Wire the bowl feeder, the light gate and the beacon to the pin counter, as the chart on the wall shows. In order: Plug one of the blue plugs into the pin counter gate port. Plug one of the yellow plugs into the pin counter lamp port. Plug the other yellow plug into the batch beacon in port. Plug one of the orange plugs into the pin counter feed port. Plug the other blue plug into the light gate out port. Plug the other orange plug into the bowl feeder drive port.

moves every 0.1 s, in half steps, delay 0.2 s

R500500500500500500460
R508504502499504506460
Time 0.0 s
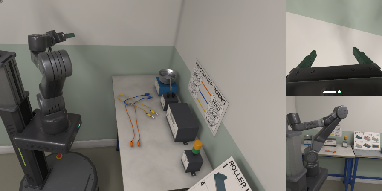C538 R398641551528527592410542515110e428610422

R519508505498510513460
R530514507498518523500
R543520509498526532500
R554526511499534540460
R564530512501540547460
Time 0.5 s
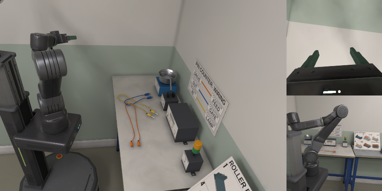C538 R403643552533532589408530524083e424609421

R568532512503542547476
R570530511505544546500
R570530511505546546500
R570530511507548545500
R571530508510548543500
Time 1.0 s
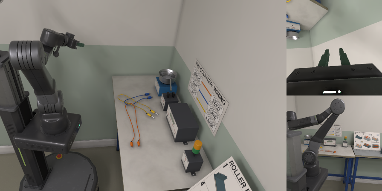C538 R421651556547548574420489558030e405603424

R571532505512550542500
R571530505514550541500
R571530505513550539500
R572532502514552538500
R571532501516554537500
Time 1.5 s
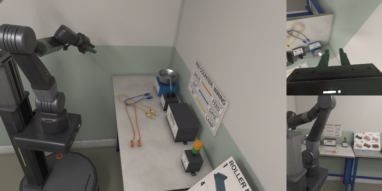C538 R440660558554562556465456583030e391596439

R571532501517554534500
R571532501518554533500
R570534499520554532500
R571534496519554531500
R571536496519554531500
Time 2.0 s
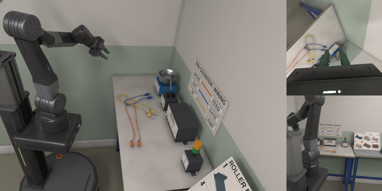C538 R460669558555574539526440576030e389591459

R571536496520556528500
R571538494521556527500
R570538492521556527500
R569540490520556525500
R570542487519556523500
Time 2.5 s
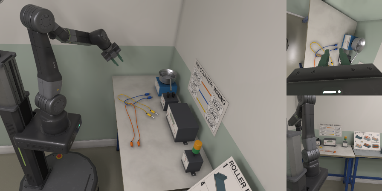C538 R480680557550583527574444536030e396590478

R569542486521558522500
R569544486523558521500
R568546484522558520500
R568548484522558520500
R567548482522558520500
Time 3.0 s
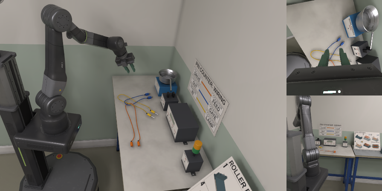C538 R499692554542589519590462479030e410593493

R567550480522558520500
R563550480519554516500
R556546480518550515500
R546540483516544511500
R537534484514536508500
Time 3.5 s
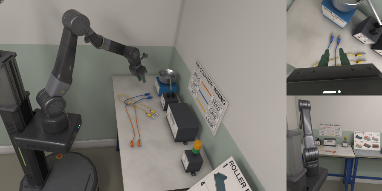C538 R518707549535592516569486429030e428600504

R529528487511528507500
R521520489509522506500
R512512493504514502500
hold
hold
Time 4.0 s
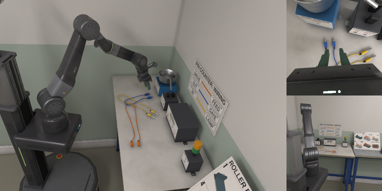C538 R527715546532593516545500411030e440606507

hold
R499498498
hold
hold
R498496497
R497496495
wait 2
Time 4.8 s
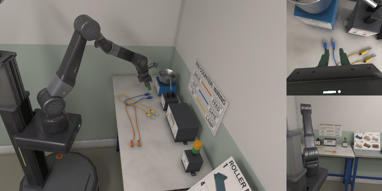C538 R527715546533593516545499410030e440606507

R499500498
R501512502
R502526503
R506542506
R506552506501500502500
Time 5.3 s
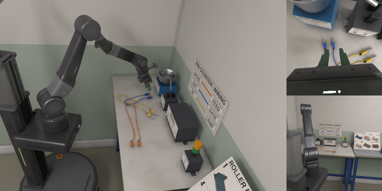C538 R528718546533593516545499411030e441607508

R506552506
R506544506
R505534504
R501524502
R500512500
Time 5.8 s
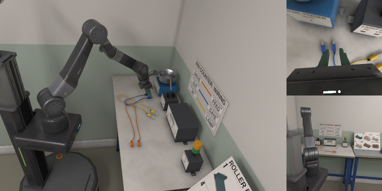C538 R530731548532593516545500411030e447612513

hold
hold
hold
R500500507500500500488
R502502515
R503508512
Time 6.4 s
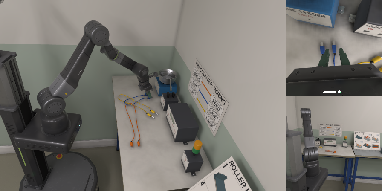C538 R530733549532593516545500410030e450615515

R502512503
R502508496
R502504492
R503504489
R504506488
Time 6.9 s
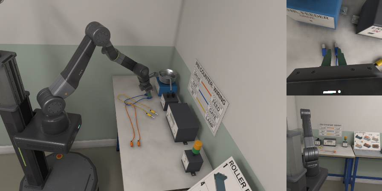C538 R531735551532593516545500411017e451616516

R504510488
R502512492
R500514496
R497516499
R497512499
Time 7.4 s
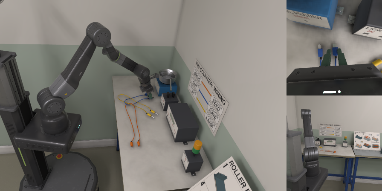C538 R532736548532593516545500410018e452616515

R499504498
R498500497
R500498496
hold
hold
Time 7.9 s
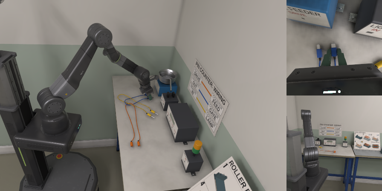C538 R532739548532593516545500411018e453618516

hold
R497498499500500500491
R497498499500500500491
R499498498500500500491
hold
R499488494
R499472487
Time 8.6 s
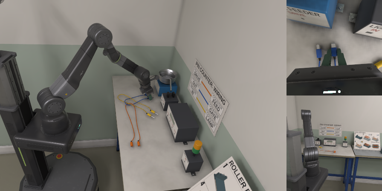C538 R533739548532593516545500411017e453618516

R503456470502502499500
R504450446500506500500
R509460419500512500500
R514480393500518500500
R516494377500520500500
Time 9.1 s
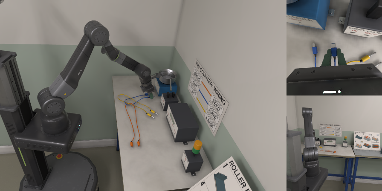C538 R534729539532593515542500409017e450613510

R517498375499520498500
R516498382497520499500
R515498392498518501500
R520500415500516500500
R531504441499512498500
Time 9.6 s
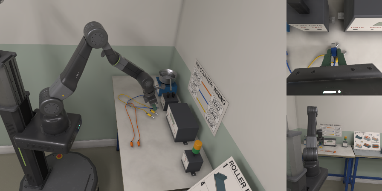C538 R538728507535593509524500403017e452609496

R537506465497506499500
R535506488
R523504500500502500500
hold
hold
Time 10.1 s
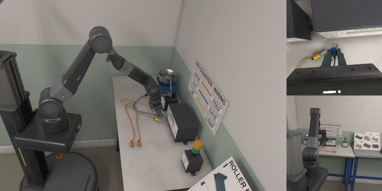C538 R547730495535593506517500401017e458612491

hold
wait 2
R498498501
hold
R497498499
hold
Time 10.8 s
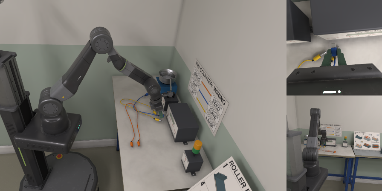C538 R548730496535593506516500401017e459613491

hold
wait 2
R502500499515500502500
R504500500529500505500
R506498499532500506500
R506496501529500505500
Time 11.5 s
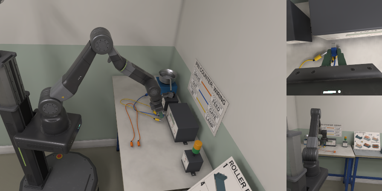C538 R548730496534593513516508402017e459613490

R507498503519498505500
R508498502
R508498502502500499500
R507498500
R507498500
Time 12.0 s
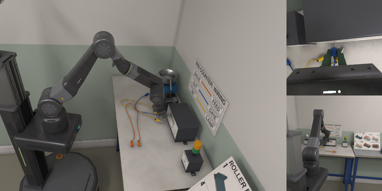C538 R551730496530591529516525405017e463615484

R510498501500500500486
R515498502
R523498502
R528498504
R534498505
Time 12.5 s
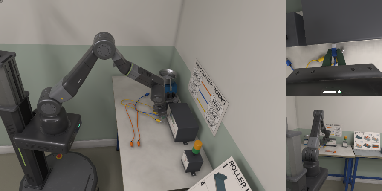C538 R551730496528592529516526405014e464616484

R532500506
R525502506
R525502506
hold
hold
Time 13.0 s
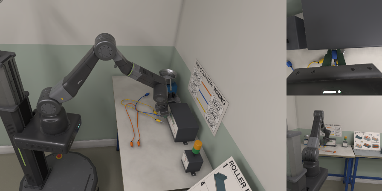C538 R553730496528592529516526405015e465618484

hold
R514502503
R507502503
R503502501
R498502501
hold
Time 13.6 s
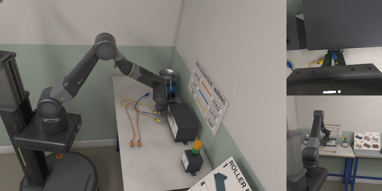C538 R554730496530591529516525405014e465617484

hold
R496500500493500500500
R493500500486500500500
R493498500478500499500
R493498497474500500500
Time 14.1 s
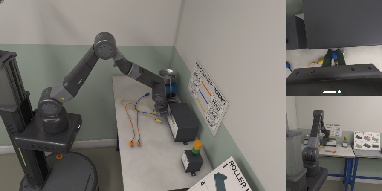C538 R553730497530592526516522404014e464616485

R497498499474500500500
R500496500478500499500
hold
R500500500497500499500
R503500498
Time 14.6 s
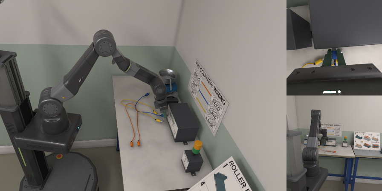C538 R553730497530595507516502401014e462616491

R504498500
R506498501
R507498500
R508500502
R508500502
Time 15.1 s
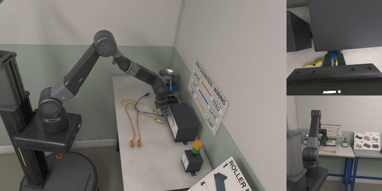C538 R554730496530595506516501401014e463617491

hold
hold
hold
hold
hold
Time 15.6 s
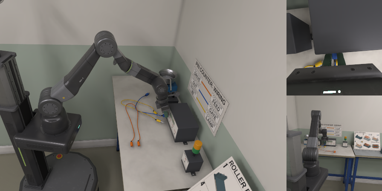C538 R555730497530595506516501401014e464617492

hold
R501500502500500500513
R500500500
hold
hold
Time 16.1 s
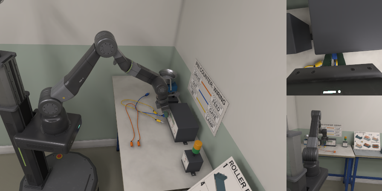C538 R555730497530595506516501401014e464618492

hold
hold
R494500501
R488502500
R485502498
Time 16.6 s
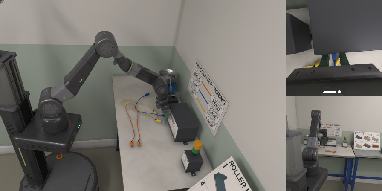C538 R555730496530595506516501401027e464618492

R486502497
R492500498
hold
hold
R497500499500500500473
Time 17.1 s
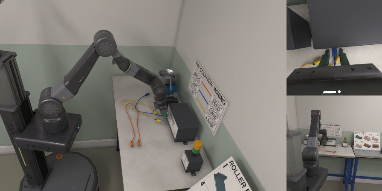C538 R552731496530595506516501401027e463616491

hold
R499498498
hold
hold
hold
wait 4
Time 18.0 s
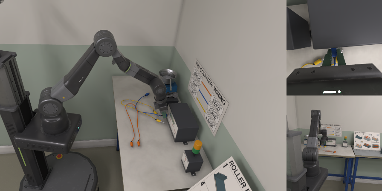C538 R553731496530595506516501401014e463617491

R500498500
R507498500
R513498502
R518500503
R520500502
R518500503
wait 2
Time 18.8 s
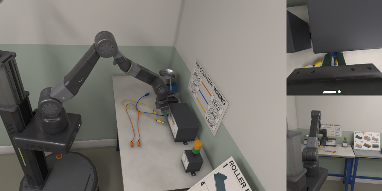C538 R554731496529596506516501401014e464618492

R510500501
R506500501
R500500500
R497500499
hold
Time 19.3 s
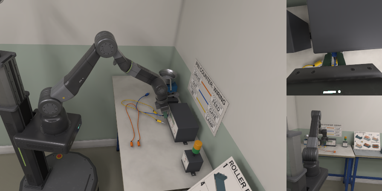C538 R554731496529595506516501401014e464618492

hold
R497498499500500500510
R497498499500500500506
hold
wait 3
R494490499502504499500
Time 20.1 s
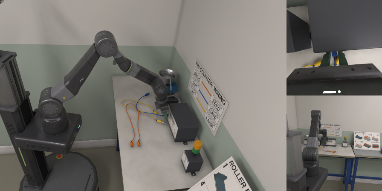C538 R554731496530595506516501401024e464617492

R488472496501508497500
R477464493499520498500
R466470491500534496500
R463482485500542493500
R462494484499544491500
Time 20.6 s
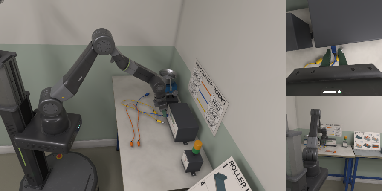C538 R551726496531595503508501400020e460614491

R466502486497542492500
R469504488496536493500
R475502490497530495500
R481500493500522496500
R487500494500514496500
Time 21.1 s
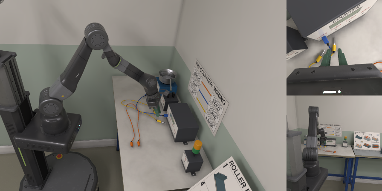C538 R541725492537592487467500405020e452609493

hold
hold
hold
R502514496
R507530493
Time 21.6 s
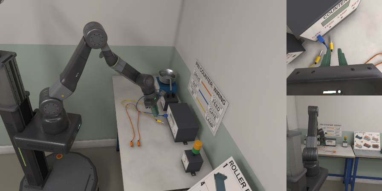C538 R540725491538591484459500409020e451608493

R510534494
R507528496
R507520503
R508512509
R508508514
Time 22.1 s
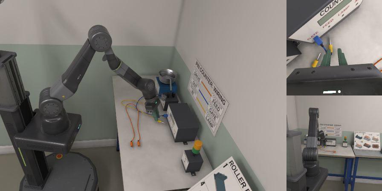C538 R542733491538591484459500409020e457613495

R507508512500500500500
R509514506
R510520501
R508520497
R506518499
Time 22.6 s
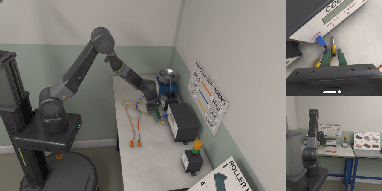C538 R544736493537591483459500409019e460615496

hold
hold
hold
hold
R502502499
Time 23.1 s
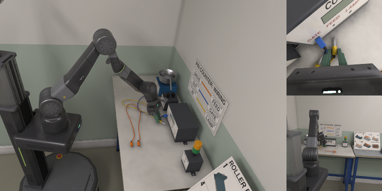C538 R545738493537591484459500409019e462617496

R503504498
hold
hold
hold
R502500499500500500480
hold
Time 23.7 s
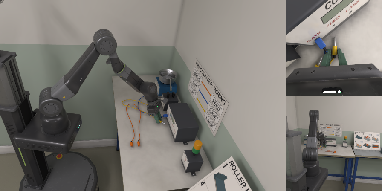C538 R545739492537591484459500409020e462617496

hold
R499500498
hold
hold
R498492497
R495476491500498500500
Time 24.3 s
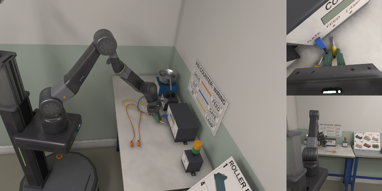C538 R545739492537591484459500409013e462617496

R488466481500492500500
R481464469500482500500
R479470462500474500500
R480484456500470500500
R483492457500468500500
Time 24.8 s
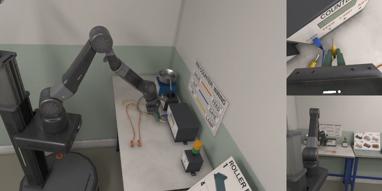C538 R542731486539591488471500404013e456611491

R488490458500468500500
R490488461500470500500
R497486464500474500500
R502488468500476500500
R506492472498478501500
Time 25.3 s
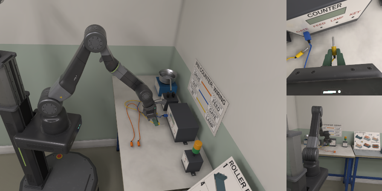C538 R540729476541591499497500400013e453608484

R514496477498480501500
R523502484500484500500
R528508492500490500500
R525510499
R517506501
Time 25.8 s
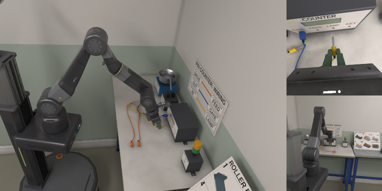C538 R544729470540591507516500401013e455609478

R507500500501500497500
hold
hold
R498500501
hold
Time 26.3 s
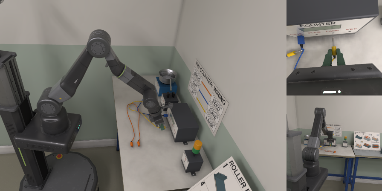C538 R547730470541591507517500401013e458611478

hold
hold
R498498501
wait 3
R503500498
R509500499
R510498501
R508498502
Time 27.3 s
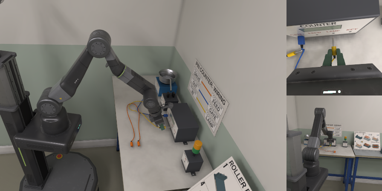C538 R548730470541591507517500401013e459612478

R507498500
R507498500
R510498501
R511498503
R514500503
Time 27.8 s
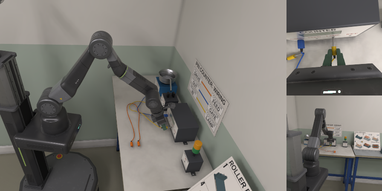C538 R551730471541591507516500401013e460613478

R515498502
R518498503
R521498503
R519498505
R526498505
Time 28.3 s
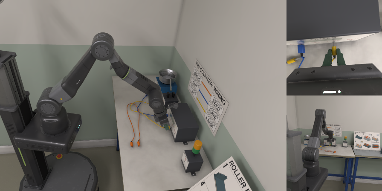C538 R555730471540592507517500401013e463615479

R529498505
R529500505
R522498505
R518498503
hold
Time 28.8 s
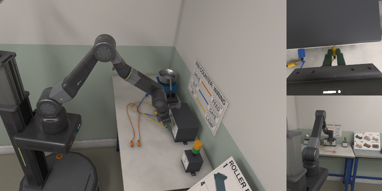C538 R558730472539592507516500401013e465617479

hold
R512498504
R507498503
R503498501
R500498500
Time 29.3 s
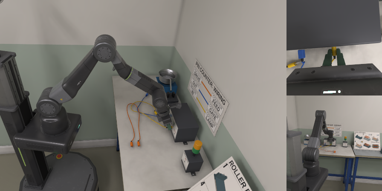C538 R558730472539592506516500401013e465617479

R498498501
hold
hold
R498498501501500497517
hold
hold
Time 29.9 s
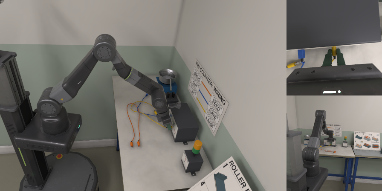C538 R558730472540591507516500401013e465616479

hold
R494490499
R489474497
R483458503500506500500
R475450513501516502500
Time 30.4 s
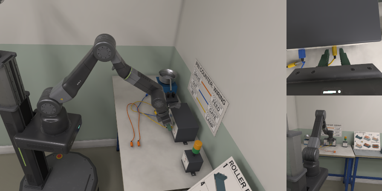C538 R558730472541591507516500401030e464616479

R474462526501524502500
R479482534501530502500
R484496538501534502500
R484502543503538501500
R482502547503542501500
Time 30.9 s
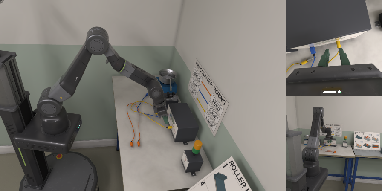C538 R552720477540591501499501400030e456610483

R481502549503544501500
R480500552503544501500
R479500550503546501500
R477502554506550501500
R476504560506552501500
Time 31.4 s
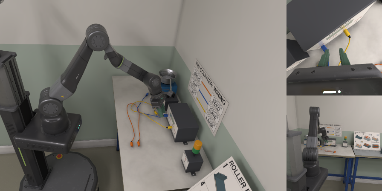C538 R547721491536592486456503410030e454610494

R476506560504552500500
R478510556503548498500
R482514547502542499500
R484518538503536501500
R486516530504528500500
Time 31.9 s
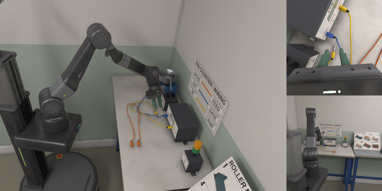C538 R541723507527593474420506440030e455614505

R488512522502520499500
R492508514502512499500
hold
hold
hold
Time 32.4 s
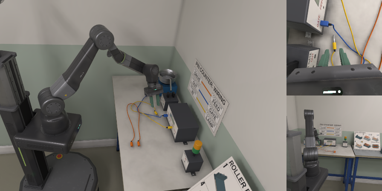C538 R539727514521593470410507458030e457617509

hold
hold
R498498497
hold
R498496497
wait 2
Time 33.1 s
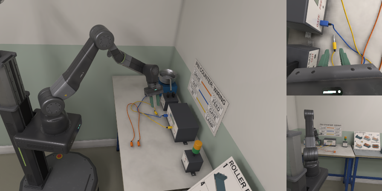C538 R539727514521593471410507458030e457617509

R501514494500500500492
R505530490
R508540486
R508540486
R504532488
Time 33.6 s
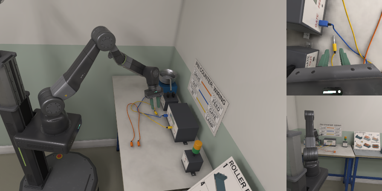C538 R540731513521593471410507458025e458619509

R502524492500500500500
hold
R501500497
R499498498
hold
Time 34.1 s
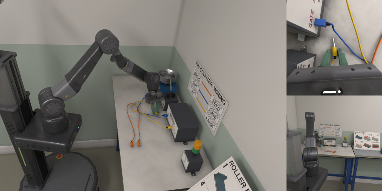C538 R541738511521593470410507458022e463623510

R497498499500500500478
hold
R499498498
hold
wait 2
R496494498
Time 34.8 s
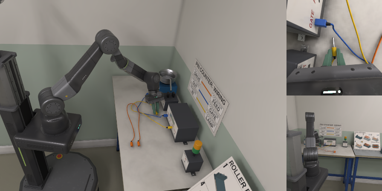C538 R542738511521593470410507458013e463623510

R494480499
R490460499
R483436499500496500500
R471426495500488500500
R449440468498476501500
R434466435498464501500
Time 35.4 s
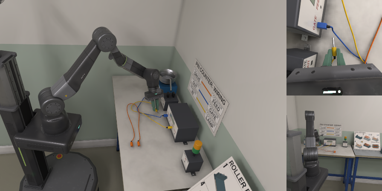C538 R540730511521593471410507457013e458618508

R444488405499458503500
R464502388499458503500
R488508385498462501500
R503508387498464501500
R514508393497464502500
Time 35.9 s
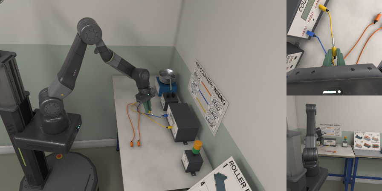C538 R526723488529593479432505427013e444604491

R519506397496466500500
R524504403497468499500
R529502409498470501500
R529502414498470501500
R529502414497470499500
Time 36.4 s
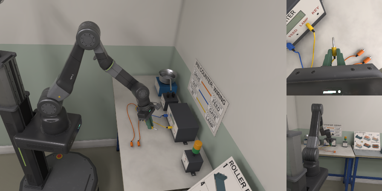C538 R532725460534593488459503409013e449605476

R531500413497468499500
R531500410497468499500
R534500406497468499500
R534500403497466499500
R538502409497466499500
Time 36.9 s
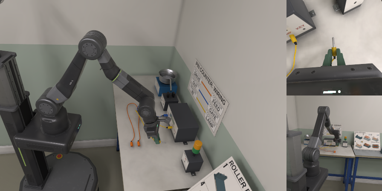C538 R540725437536593496484502401013e454609465

R539506419497470499500
R542510439497478499500
R542512462497486499500
R537510484497492499500
R528508499
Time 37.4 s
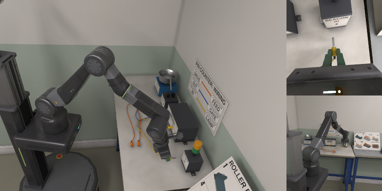C538 R552728413536593505514500401013e466621449

R514504503
R504502502502500499500
hold
hold
hold
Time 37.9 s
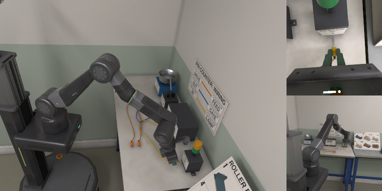C538 R558730412536593506516500401013e469624448

hold
R498496504
hold
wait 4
R506498501499500503500
R510500501
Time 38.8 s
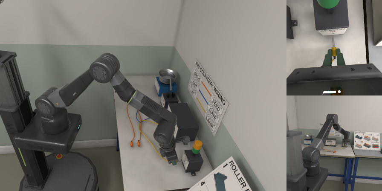C538 R557729412536593506516500401013e469624449

R510500501
R508498502500498500500
R508498502
R509498504500500500500
R509498504
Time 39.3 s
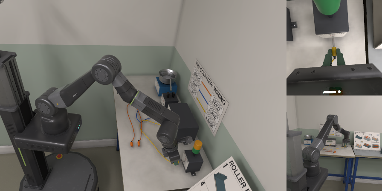C538 R560730412534594506517500401013e470626449

R509498504
R514498503
R517498504
R518498506
R519498505
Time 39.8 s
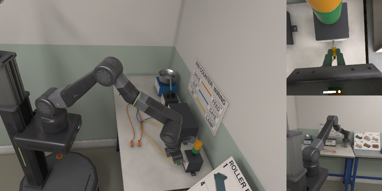C538 R563730413534594506517500401013e472628449

R518498506
R522498505
R525498506
R520498506
R517498504
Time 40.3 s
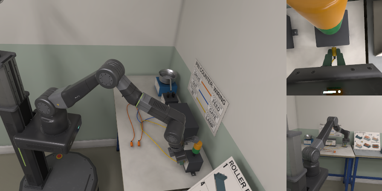C538 R567730414533594506517501401013e475631449

R518498506
hold
hold
R512498504
R507498503
R502498503
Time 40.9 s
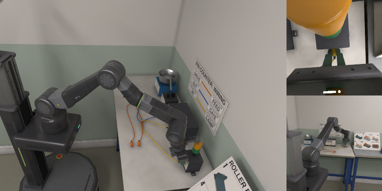C538 R568730414532595506517501401013e476632449

R499498503
R499498503
hold
hold
R499498503500500500518
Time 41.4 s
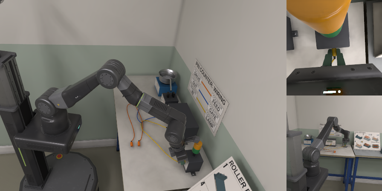C538 R568730414534594506517500401013e475631449

hold
hold
hold
hold
hold
R494488501
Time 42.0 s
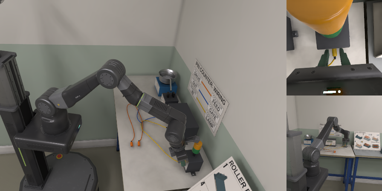C538 R568730414534594506517500401031e475631449

R488472500
R476460503500508500500
R461452513500518500500
R451460523500530500500
R446482531500542500500
R445500536498548501500
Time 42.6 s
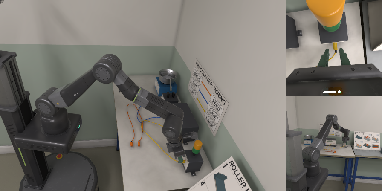C538 R563722415534594504510500401031e469624451

R444504539498548501500
R444502539500548500500
R446500538501548502500
R448500537501548502500
R448500537501548502500
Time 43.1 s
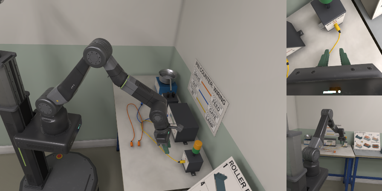C538 R548721424532594489467500406031e459613461

R446500538500548500500
R446500538500548500500
R444502539501548502500
R441504541501552502500
R441510541500552500500
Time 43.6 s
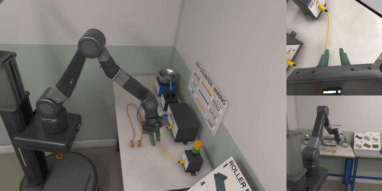C538 R534721435523594476428500430031e452607470

R446514538500546500500
R453516534503540501500
R459516528503534501500
R466516521500528500500
R474512516500520500500
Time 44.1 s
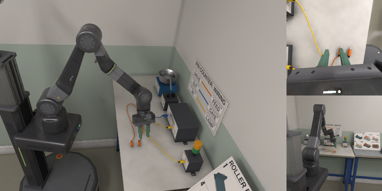C538 R518725447509595469404500471031e448605477

R486508511500512500500
R493502504500506500500
hold
hold
hold
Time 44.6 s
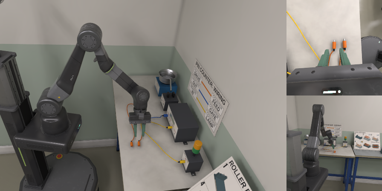C538 R514727450505594467401500485031e449605478

hold
hold
R497500499
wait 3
R501514494500508500500
R503530489500514500500
R503538486500514500500
R502540485500512500500
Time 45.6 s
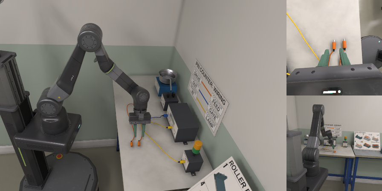C538 R514729449504594467401500487031e450606478

R500534488
R499524491
hold
R497502499
hold
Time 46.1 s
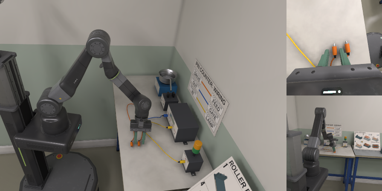C538 R515738446501594467400499496031e458611477

hold
R500498500502500499469
hold
hold
hold
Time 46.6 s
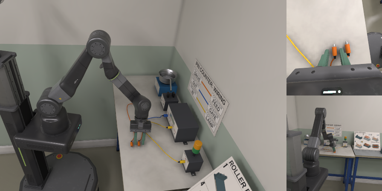C538 R515739446501595468400500495031e458611477

hold
hold
R497496499
R499480503
R504460510500496500500
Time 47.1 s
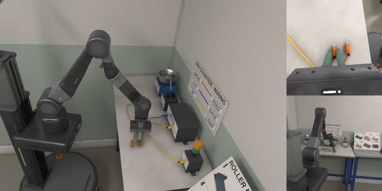C538 R515739446501595468400500495013e458611477

R514448522500480500500
R521448534500464500500
R525460541498450501500
R529474543500442500500
R532486544500438500500
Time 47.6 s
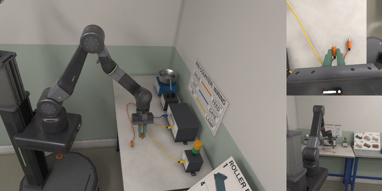C538 R518727451508595469403500476013e452607479

R533490546502438499500
R533494546502438499500
R533498543502438499500
R535500544500438500500
R535502544500438500500
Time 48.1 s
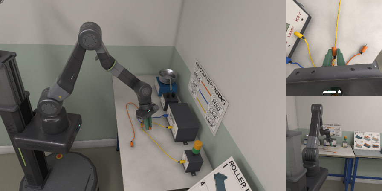C538 R528725464524595478433500425013e448605482

R536504543502438499500
R536506543502438499500
R537506541499444498500
R538506538499450498500
R539510532500458500500
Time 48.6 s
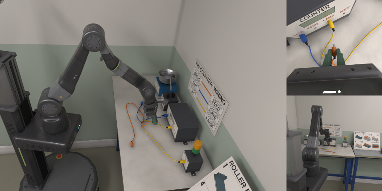C538 R540726477532595497491500400013e453608484

R542512526500468500500
R536512516502482499500
R527510509502492499500
R514506503
hold
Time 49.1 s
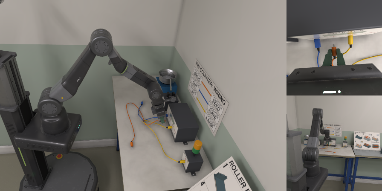C538 R549730483532595505516500401013e460613485

hold
hold
R503498498
R511498498
R512498500
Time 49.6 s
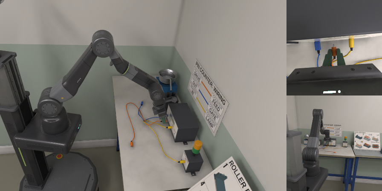C538 R551730484532594505517500401013e461614485

R510498501
R507498500
R507498500
R508498502
R511498503
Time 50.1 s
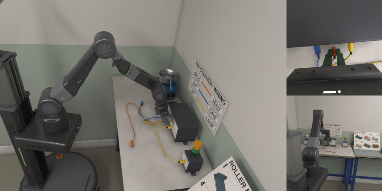C538 R554730484532595505517500401013e463616485

R514498503
R518498503
R518498503
R518498503
R515498502
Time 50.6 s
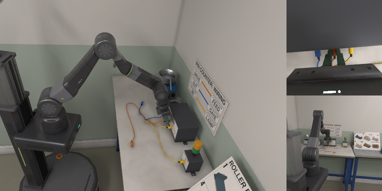C538 R556730484531595505517500401013e465617486

R518498503
hold
hold
R513498502
R507498500
R503498501
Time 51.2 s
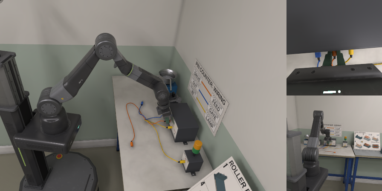C538 R556730484530595505517500401013e466618486

R500498500
R498498501
hold
hold
R500498500500500500517
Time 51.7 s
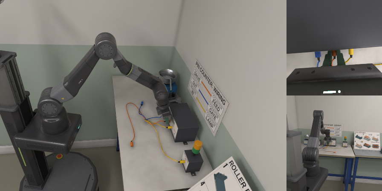C538 R556730484532595505516500401013e465617486

hold
hold
hold
hold
hold
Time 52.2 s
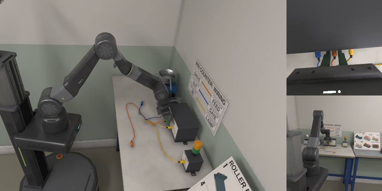C538 R556730484532595505516500401029e465617486

R493488500
R487472498500498500500
R475458506500492500500
R460452522500480500500
R447462544500464500500
R441486565502450499500
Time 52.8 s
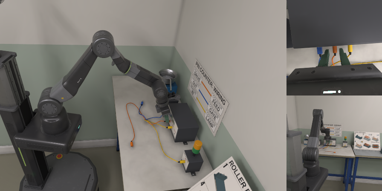C538 R554725485532595506519500402030e461614485

R439502576502442499500
R438504578500440500500
R438502578500440500500
R438500578502440499500
R439504573501444502500
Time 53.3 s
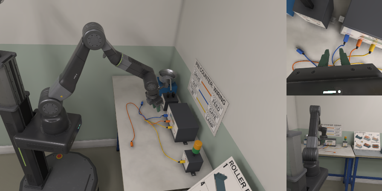C538 R538721502526594520561500421030e450607488

R447510566501448502500
R453516557503454501500
R460518546502464499500
R467518534500472500500
R475516527500478500500
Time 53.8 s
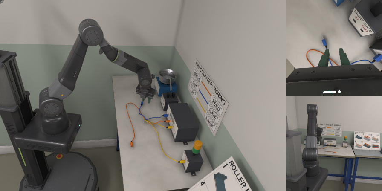C538 R523723522513594531592500462030e447606494

R484510517501486502500
hold
hold
hold
hold
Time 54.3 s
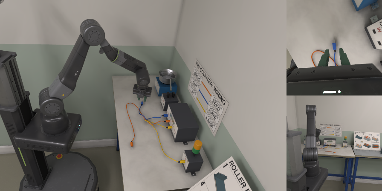C538 R518727528507594533598501479030e448607497

R505508504499498498488
R509520511499494498500
R511528514500494500500
R509530511502494499500
R506524506502496499500
R499518503
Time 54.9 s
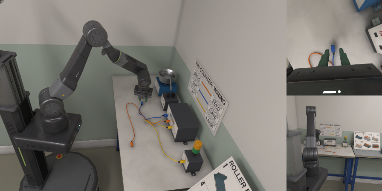C538 R520732531506594533598500482025e452611500

R494508501
R488502500
R487504501
R487506501
R488508500
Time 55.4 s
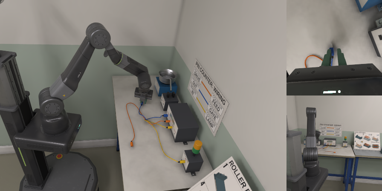C538 R520735532506594533599500483017e453612500

R490512499
R493516500
R497518499
R502516499
R499506498
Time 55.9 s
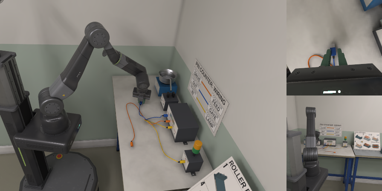C538 R517737532505594534599500483018e454612501

hold
R494498499
hold
hold
R497498499
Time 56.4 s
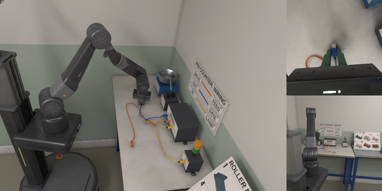C538 R517739532506594533599500483018e454612501

hold
hold
hold
R499498498500500500482
hold
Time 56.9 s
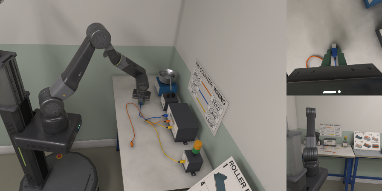C538 R517739532506594533599500483018e454612501

hold
hold
R497498499
hold
hold
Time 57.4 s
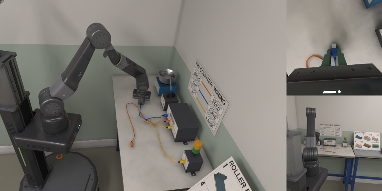C538 R517739532506594533599500483017e454612501

hold
R497498499500500500510
hold
R499496498
R498494497
R498492497
R498494497500500500492
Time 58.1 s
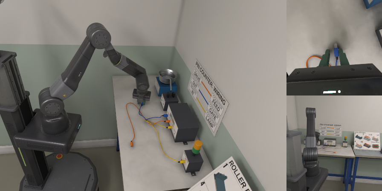C538 R517738532505594533599500483027e454612501

hold
hold
hold
hold
hold
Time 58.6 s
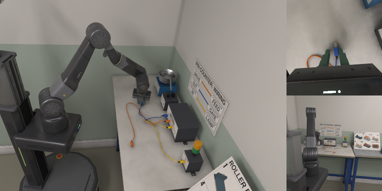C538 R517738532505594533599500483019e454612501

hold
R497488495500500500508
R496480493
R496478490
R497480492
R497488495
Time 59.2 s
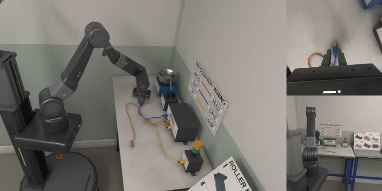C538 R517735531505594533599500483019e452610500

hold
R499498498
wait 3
R508500502502500499491
R518502506500498500500
R514508503
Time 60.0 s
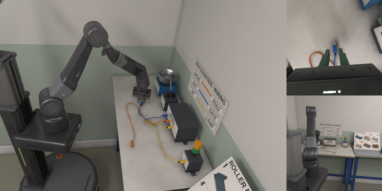C538 R518733530506594533599500483027e451610499

R504514502
R494510501
R488502500
R487504501
R487506501
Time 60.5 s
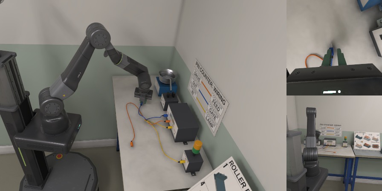C538 R520735531505594533599500484017e454612500

R487508501
R488512500
R493514500
R497514499
hold
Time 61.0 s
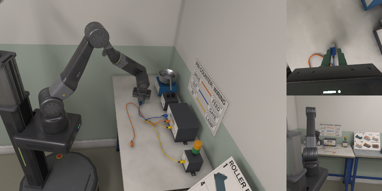C538 R517735532505594533599501484019e452611501

R500502500
hold
hold
hold
hold
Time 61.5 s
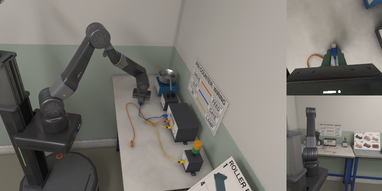C538 R517737532505594533599501484018e453612501

R496498498
hold
hold
hold
R499498498502500499495
hold
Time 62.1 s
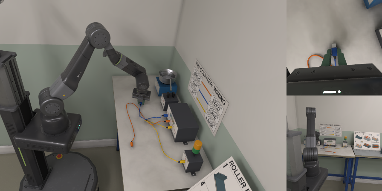C538 R517737532505594533599501484018e453612501

R497498499500500500495
hold
hold
R499498498
hold
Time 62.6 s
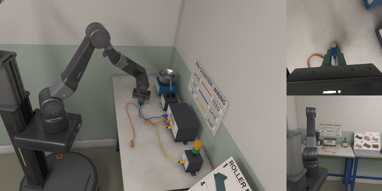C538 R517737532505594533599500484016e453612501

hold
R497500499
R497504499
R497506499
R499506498
R499506498
hold
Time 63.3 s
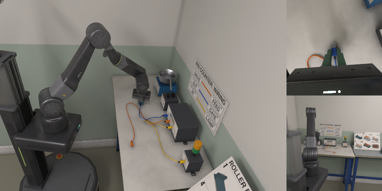C538 R517738532505594533599500484015e454612501

R499504498
R499500498
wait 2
R504482495499502498493
R512462493499506498493
R520454487500522500493
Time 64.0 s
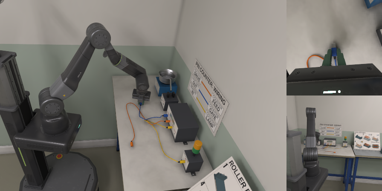C538 R517738532505594534599501484015e454612501

R528456485500540500500
R530468484500552500500
R530478484500558500500
R529488482499562498500
R527492483499564498500
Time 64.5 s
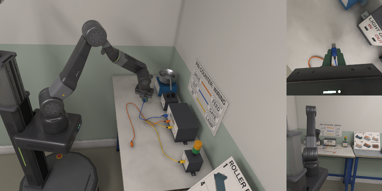C538 R523728529514594530591500458014e449608498

R527494486502562499500
R528496485502560499500
R531500486499558498500
R530502488499552498500
R532504492502542499500
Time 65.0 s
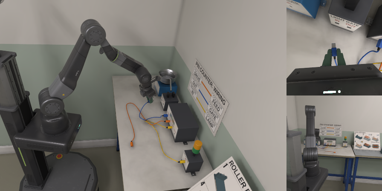C538 R532726524529594518552500414014e448608500

R536506494502534499500
R533510496500520500500
R526508500500508500500
R514504500
hold
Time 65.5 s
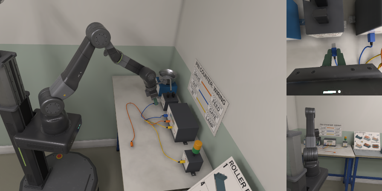C538 R542729523533594506517500402014e455614504

hold
hold
R504500500
R511500498503502501500
R511498498
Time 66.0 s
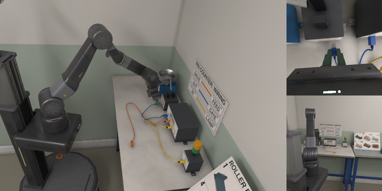C538 R544729523533594506517500401014e455614504

R509496499
R507498500
R507498500
R507498500
R510498501
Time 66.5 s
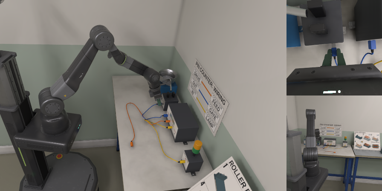C538 R547729523533594507516501401014e457616504

R513498502
R515498502
R515498502
R521498503
R524500504
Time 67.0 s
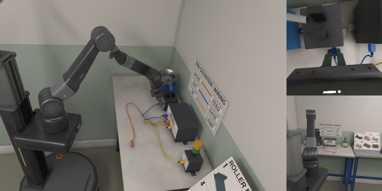C538 R549729523532595506516501401014e459617504

R518498503
hold
hold
R513498502
R506498501
R502498499
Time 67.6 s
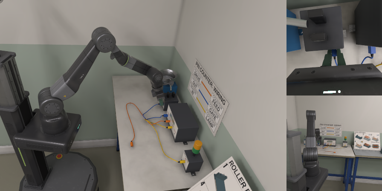C538 R550729524531595506516501401014e460618505

R499498498
R499498498
hold
hold
R499498498500500500516
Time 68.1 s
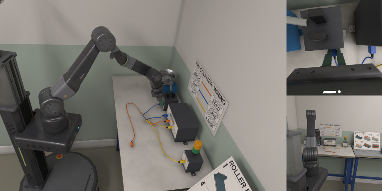C538 R550729524532594507516502401014e459617504

hold
hold
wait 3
R494488499
R487472498
R476460484502508499500
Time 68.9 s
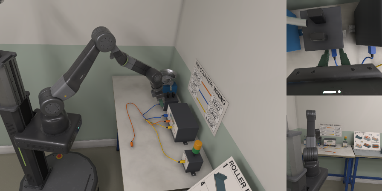C538 R550729523532594507516501401030e459617504

R465454465501518497500
R456462440499532498500
R450482418499546498500
R448500405499556498500
R448504401499558498500
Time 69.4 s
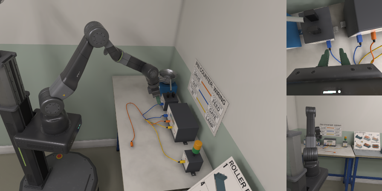C538 R541720514534594500497501400030e448608498

R446502402498558497500
R443500401498560497500
R445500403496560498500
R445498403497558499500
R445500403497558499500
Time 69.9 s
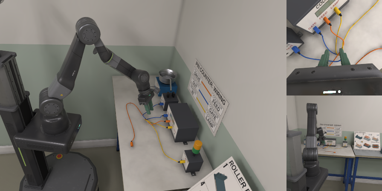C538 R528721490532593483449501414030e443603492

R445504403496558498500
R447510410497554499500
R452514422497548499500
R459516434496542500500
R465518444496536500500
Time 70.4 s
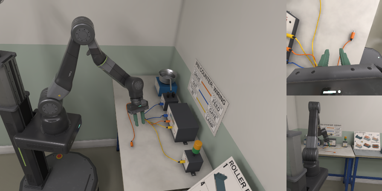C538 R513722463519592466412501453030e440601484

R472516454498528501500
R479512466500520500500
R486508481499512498500
R493502493
hold
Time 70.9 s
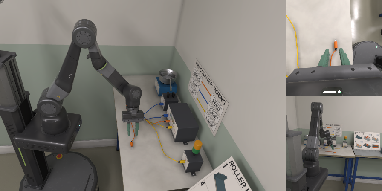C538 R505726449507592460402500482030e443602479

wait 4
R498500501
hold
R500500500
hold
hold
R500514496500502500500
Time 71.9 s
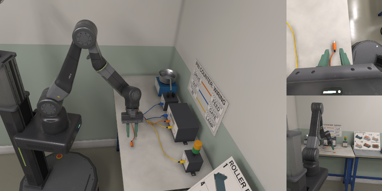C538 R504727448507591460401500484030e444602479

R501530490
R502538487
R500540486
R500534488
R501524490
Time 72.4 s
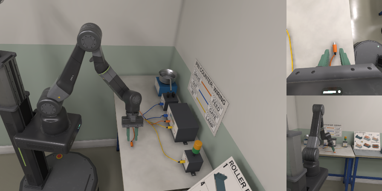C538 R505734446506591460401500485030e449605478

R500512496500500500500
hold
hold
R497498499
hold
hold
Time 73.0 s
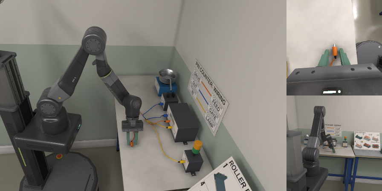C538 R505738444506591460401500485030e454608477

R498498501500500500470
hold
hold
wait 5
R498490501
R499472506
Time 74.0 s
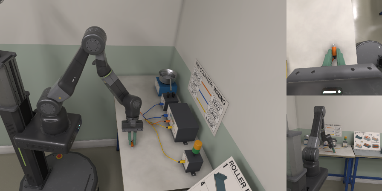C538 R505738444506591460401500485013e454608477

R498458523500494500500
R496452547500486500500
R497458575500476500500
R497472601500466500500
R498484614500460500500
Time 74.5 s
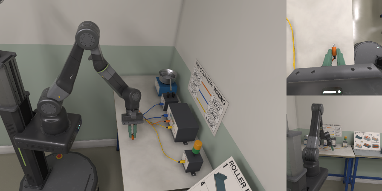C538 R505729452509591460403500477013e446604480

R496490620502458499500
R499494623503456501500
R501496624501456502500
R506498623500456500500
R508498624502456499500
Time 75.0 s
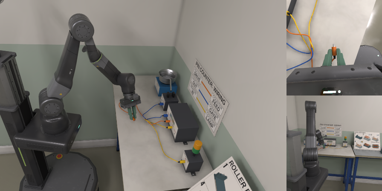C538 R505726488525591467421499439013e436600494

R511498625503456501500
R513500624503456501500
R515502623503454501500
R516502622502454499500
R522500623500456500500
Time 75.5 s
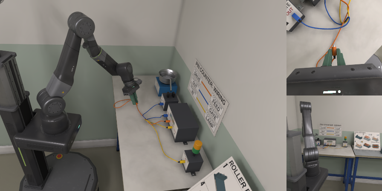C538 R508725519535591479450500414013e434602504

R531500622500456500500
R543502615503456501500
R554500606503456501500
R558500594502460499500
R558504579502466499500
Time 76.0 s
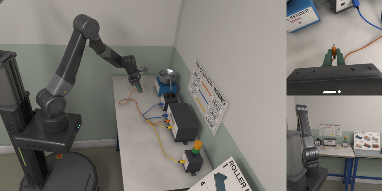C538 R517726552540591496490500401013e437608517

R556506560502474499500
R551510541500482500500
R544510525500490500500
R533510512
R519506505
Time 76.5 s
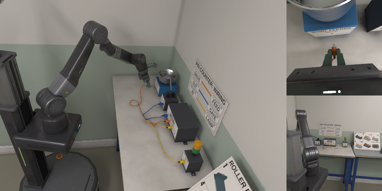C538 R532728570540592506516500401013e446619526

R507502500
hold
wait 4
R498496497
hold
hold
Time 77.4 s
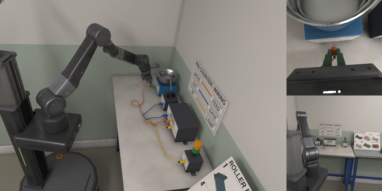C538 R536730571540592506516500401013e449622528

hold
R503498498501498497500
R511498498
R511498498
R507498500
R506498499
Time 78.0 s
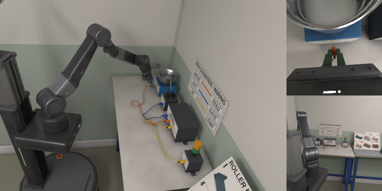C538 R538730571541591507517500402013e450622527

R506498499
R508498502
R511498503
R515498502
R517498501
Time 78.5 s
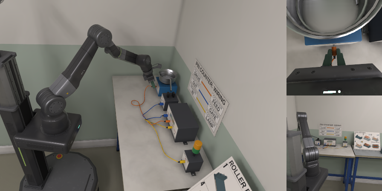C538 R540730571540591506517500401013e452624528

R518498503
R518498503
R515498502
R518498503
hold
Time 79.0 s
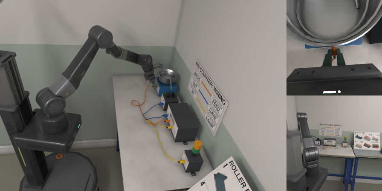C538 R541730572539592506517499401013e453625528

hold
R513498502
R506498501
R503498501
R499498498
R499498498
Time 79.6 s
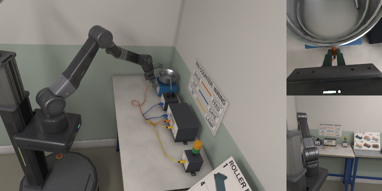C538 R541730572540592506517499401013e453625528

hold
hold
R499498498500500500537
hold
hold
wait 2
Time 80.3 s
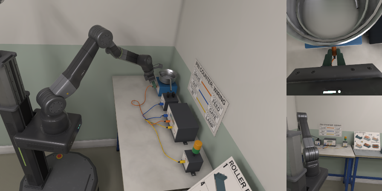C538 R541730572540591507517500401013e452625528

hold
hold
hold
R494488499
R489472497
R478454495
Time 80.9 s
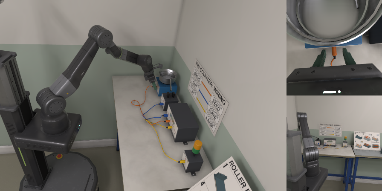C538 R541730572540591507517500401050e452625528

R467438492
R451426486
R434422473500502500500
R432430448499508498500
R443442420501514497500
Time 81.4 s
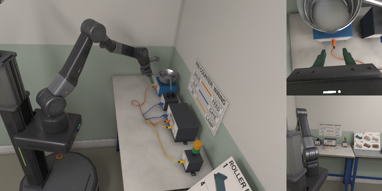C538 R532714569541591507517500401050e444615523

R455452401501518497500
R461458395501520497500
R466462399499518498500
R471466407499516498500
R475470421499514498500
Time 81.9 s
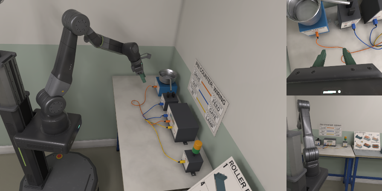C538 R517699543544590501501500400050e425598502

R478476434499514498500
R482482448499510498500
R487486461499506498500
R491490475500504500500
R495496489
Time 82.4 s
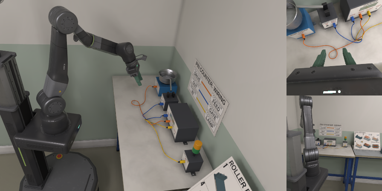C538 R512693527545589496491500400050e417594493

hold
hold
R499498498
hold
hold
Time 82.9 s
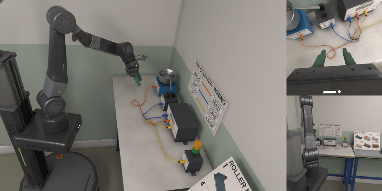C538 R512692525545589496490500401050e415593491

hold
hold
hold
hold
hold
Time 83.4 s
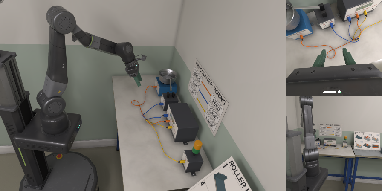C538 R512692525545589496490500401050e415593491

done
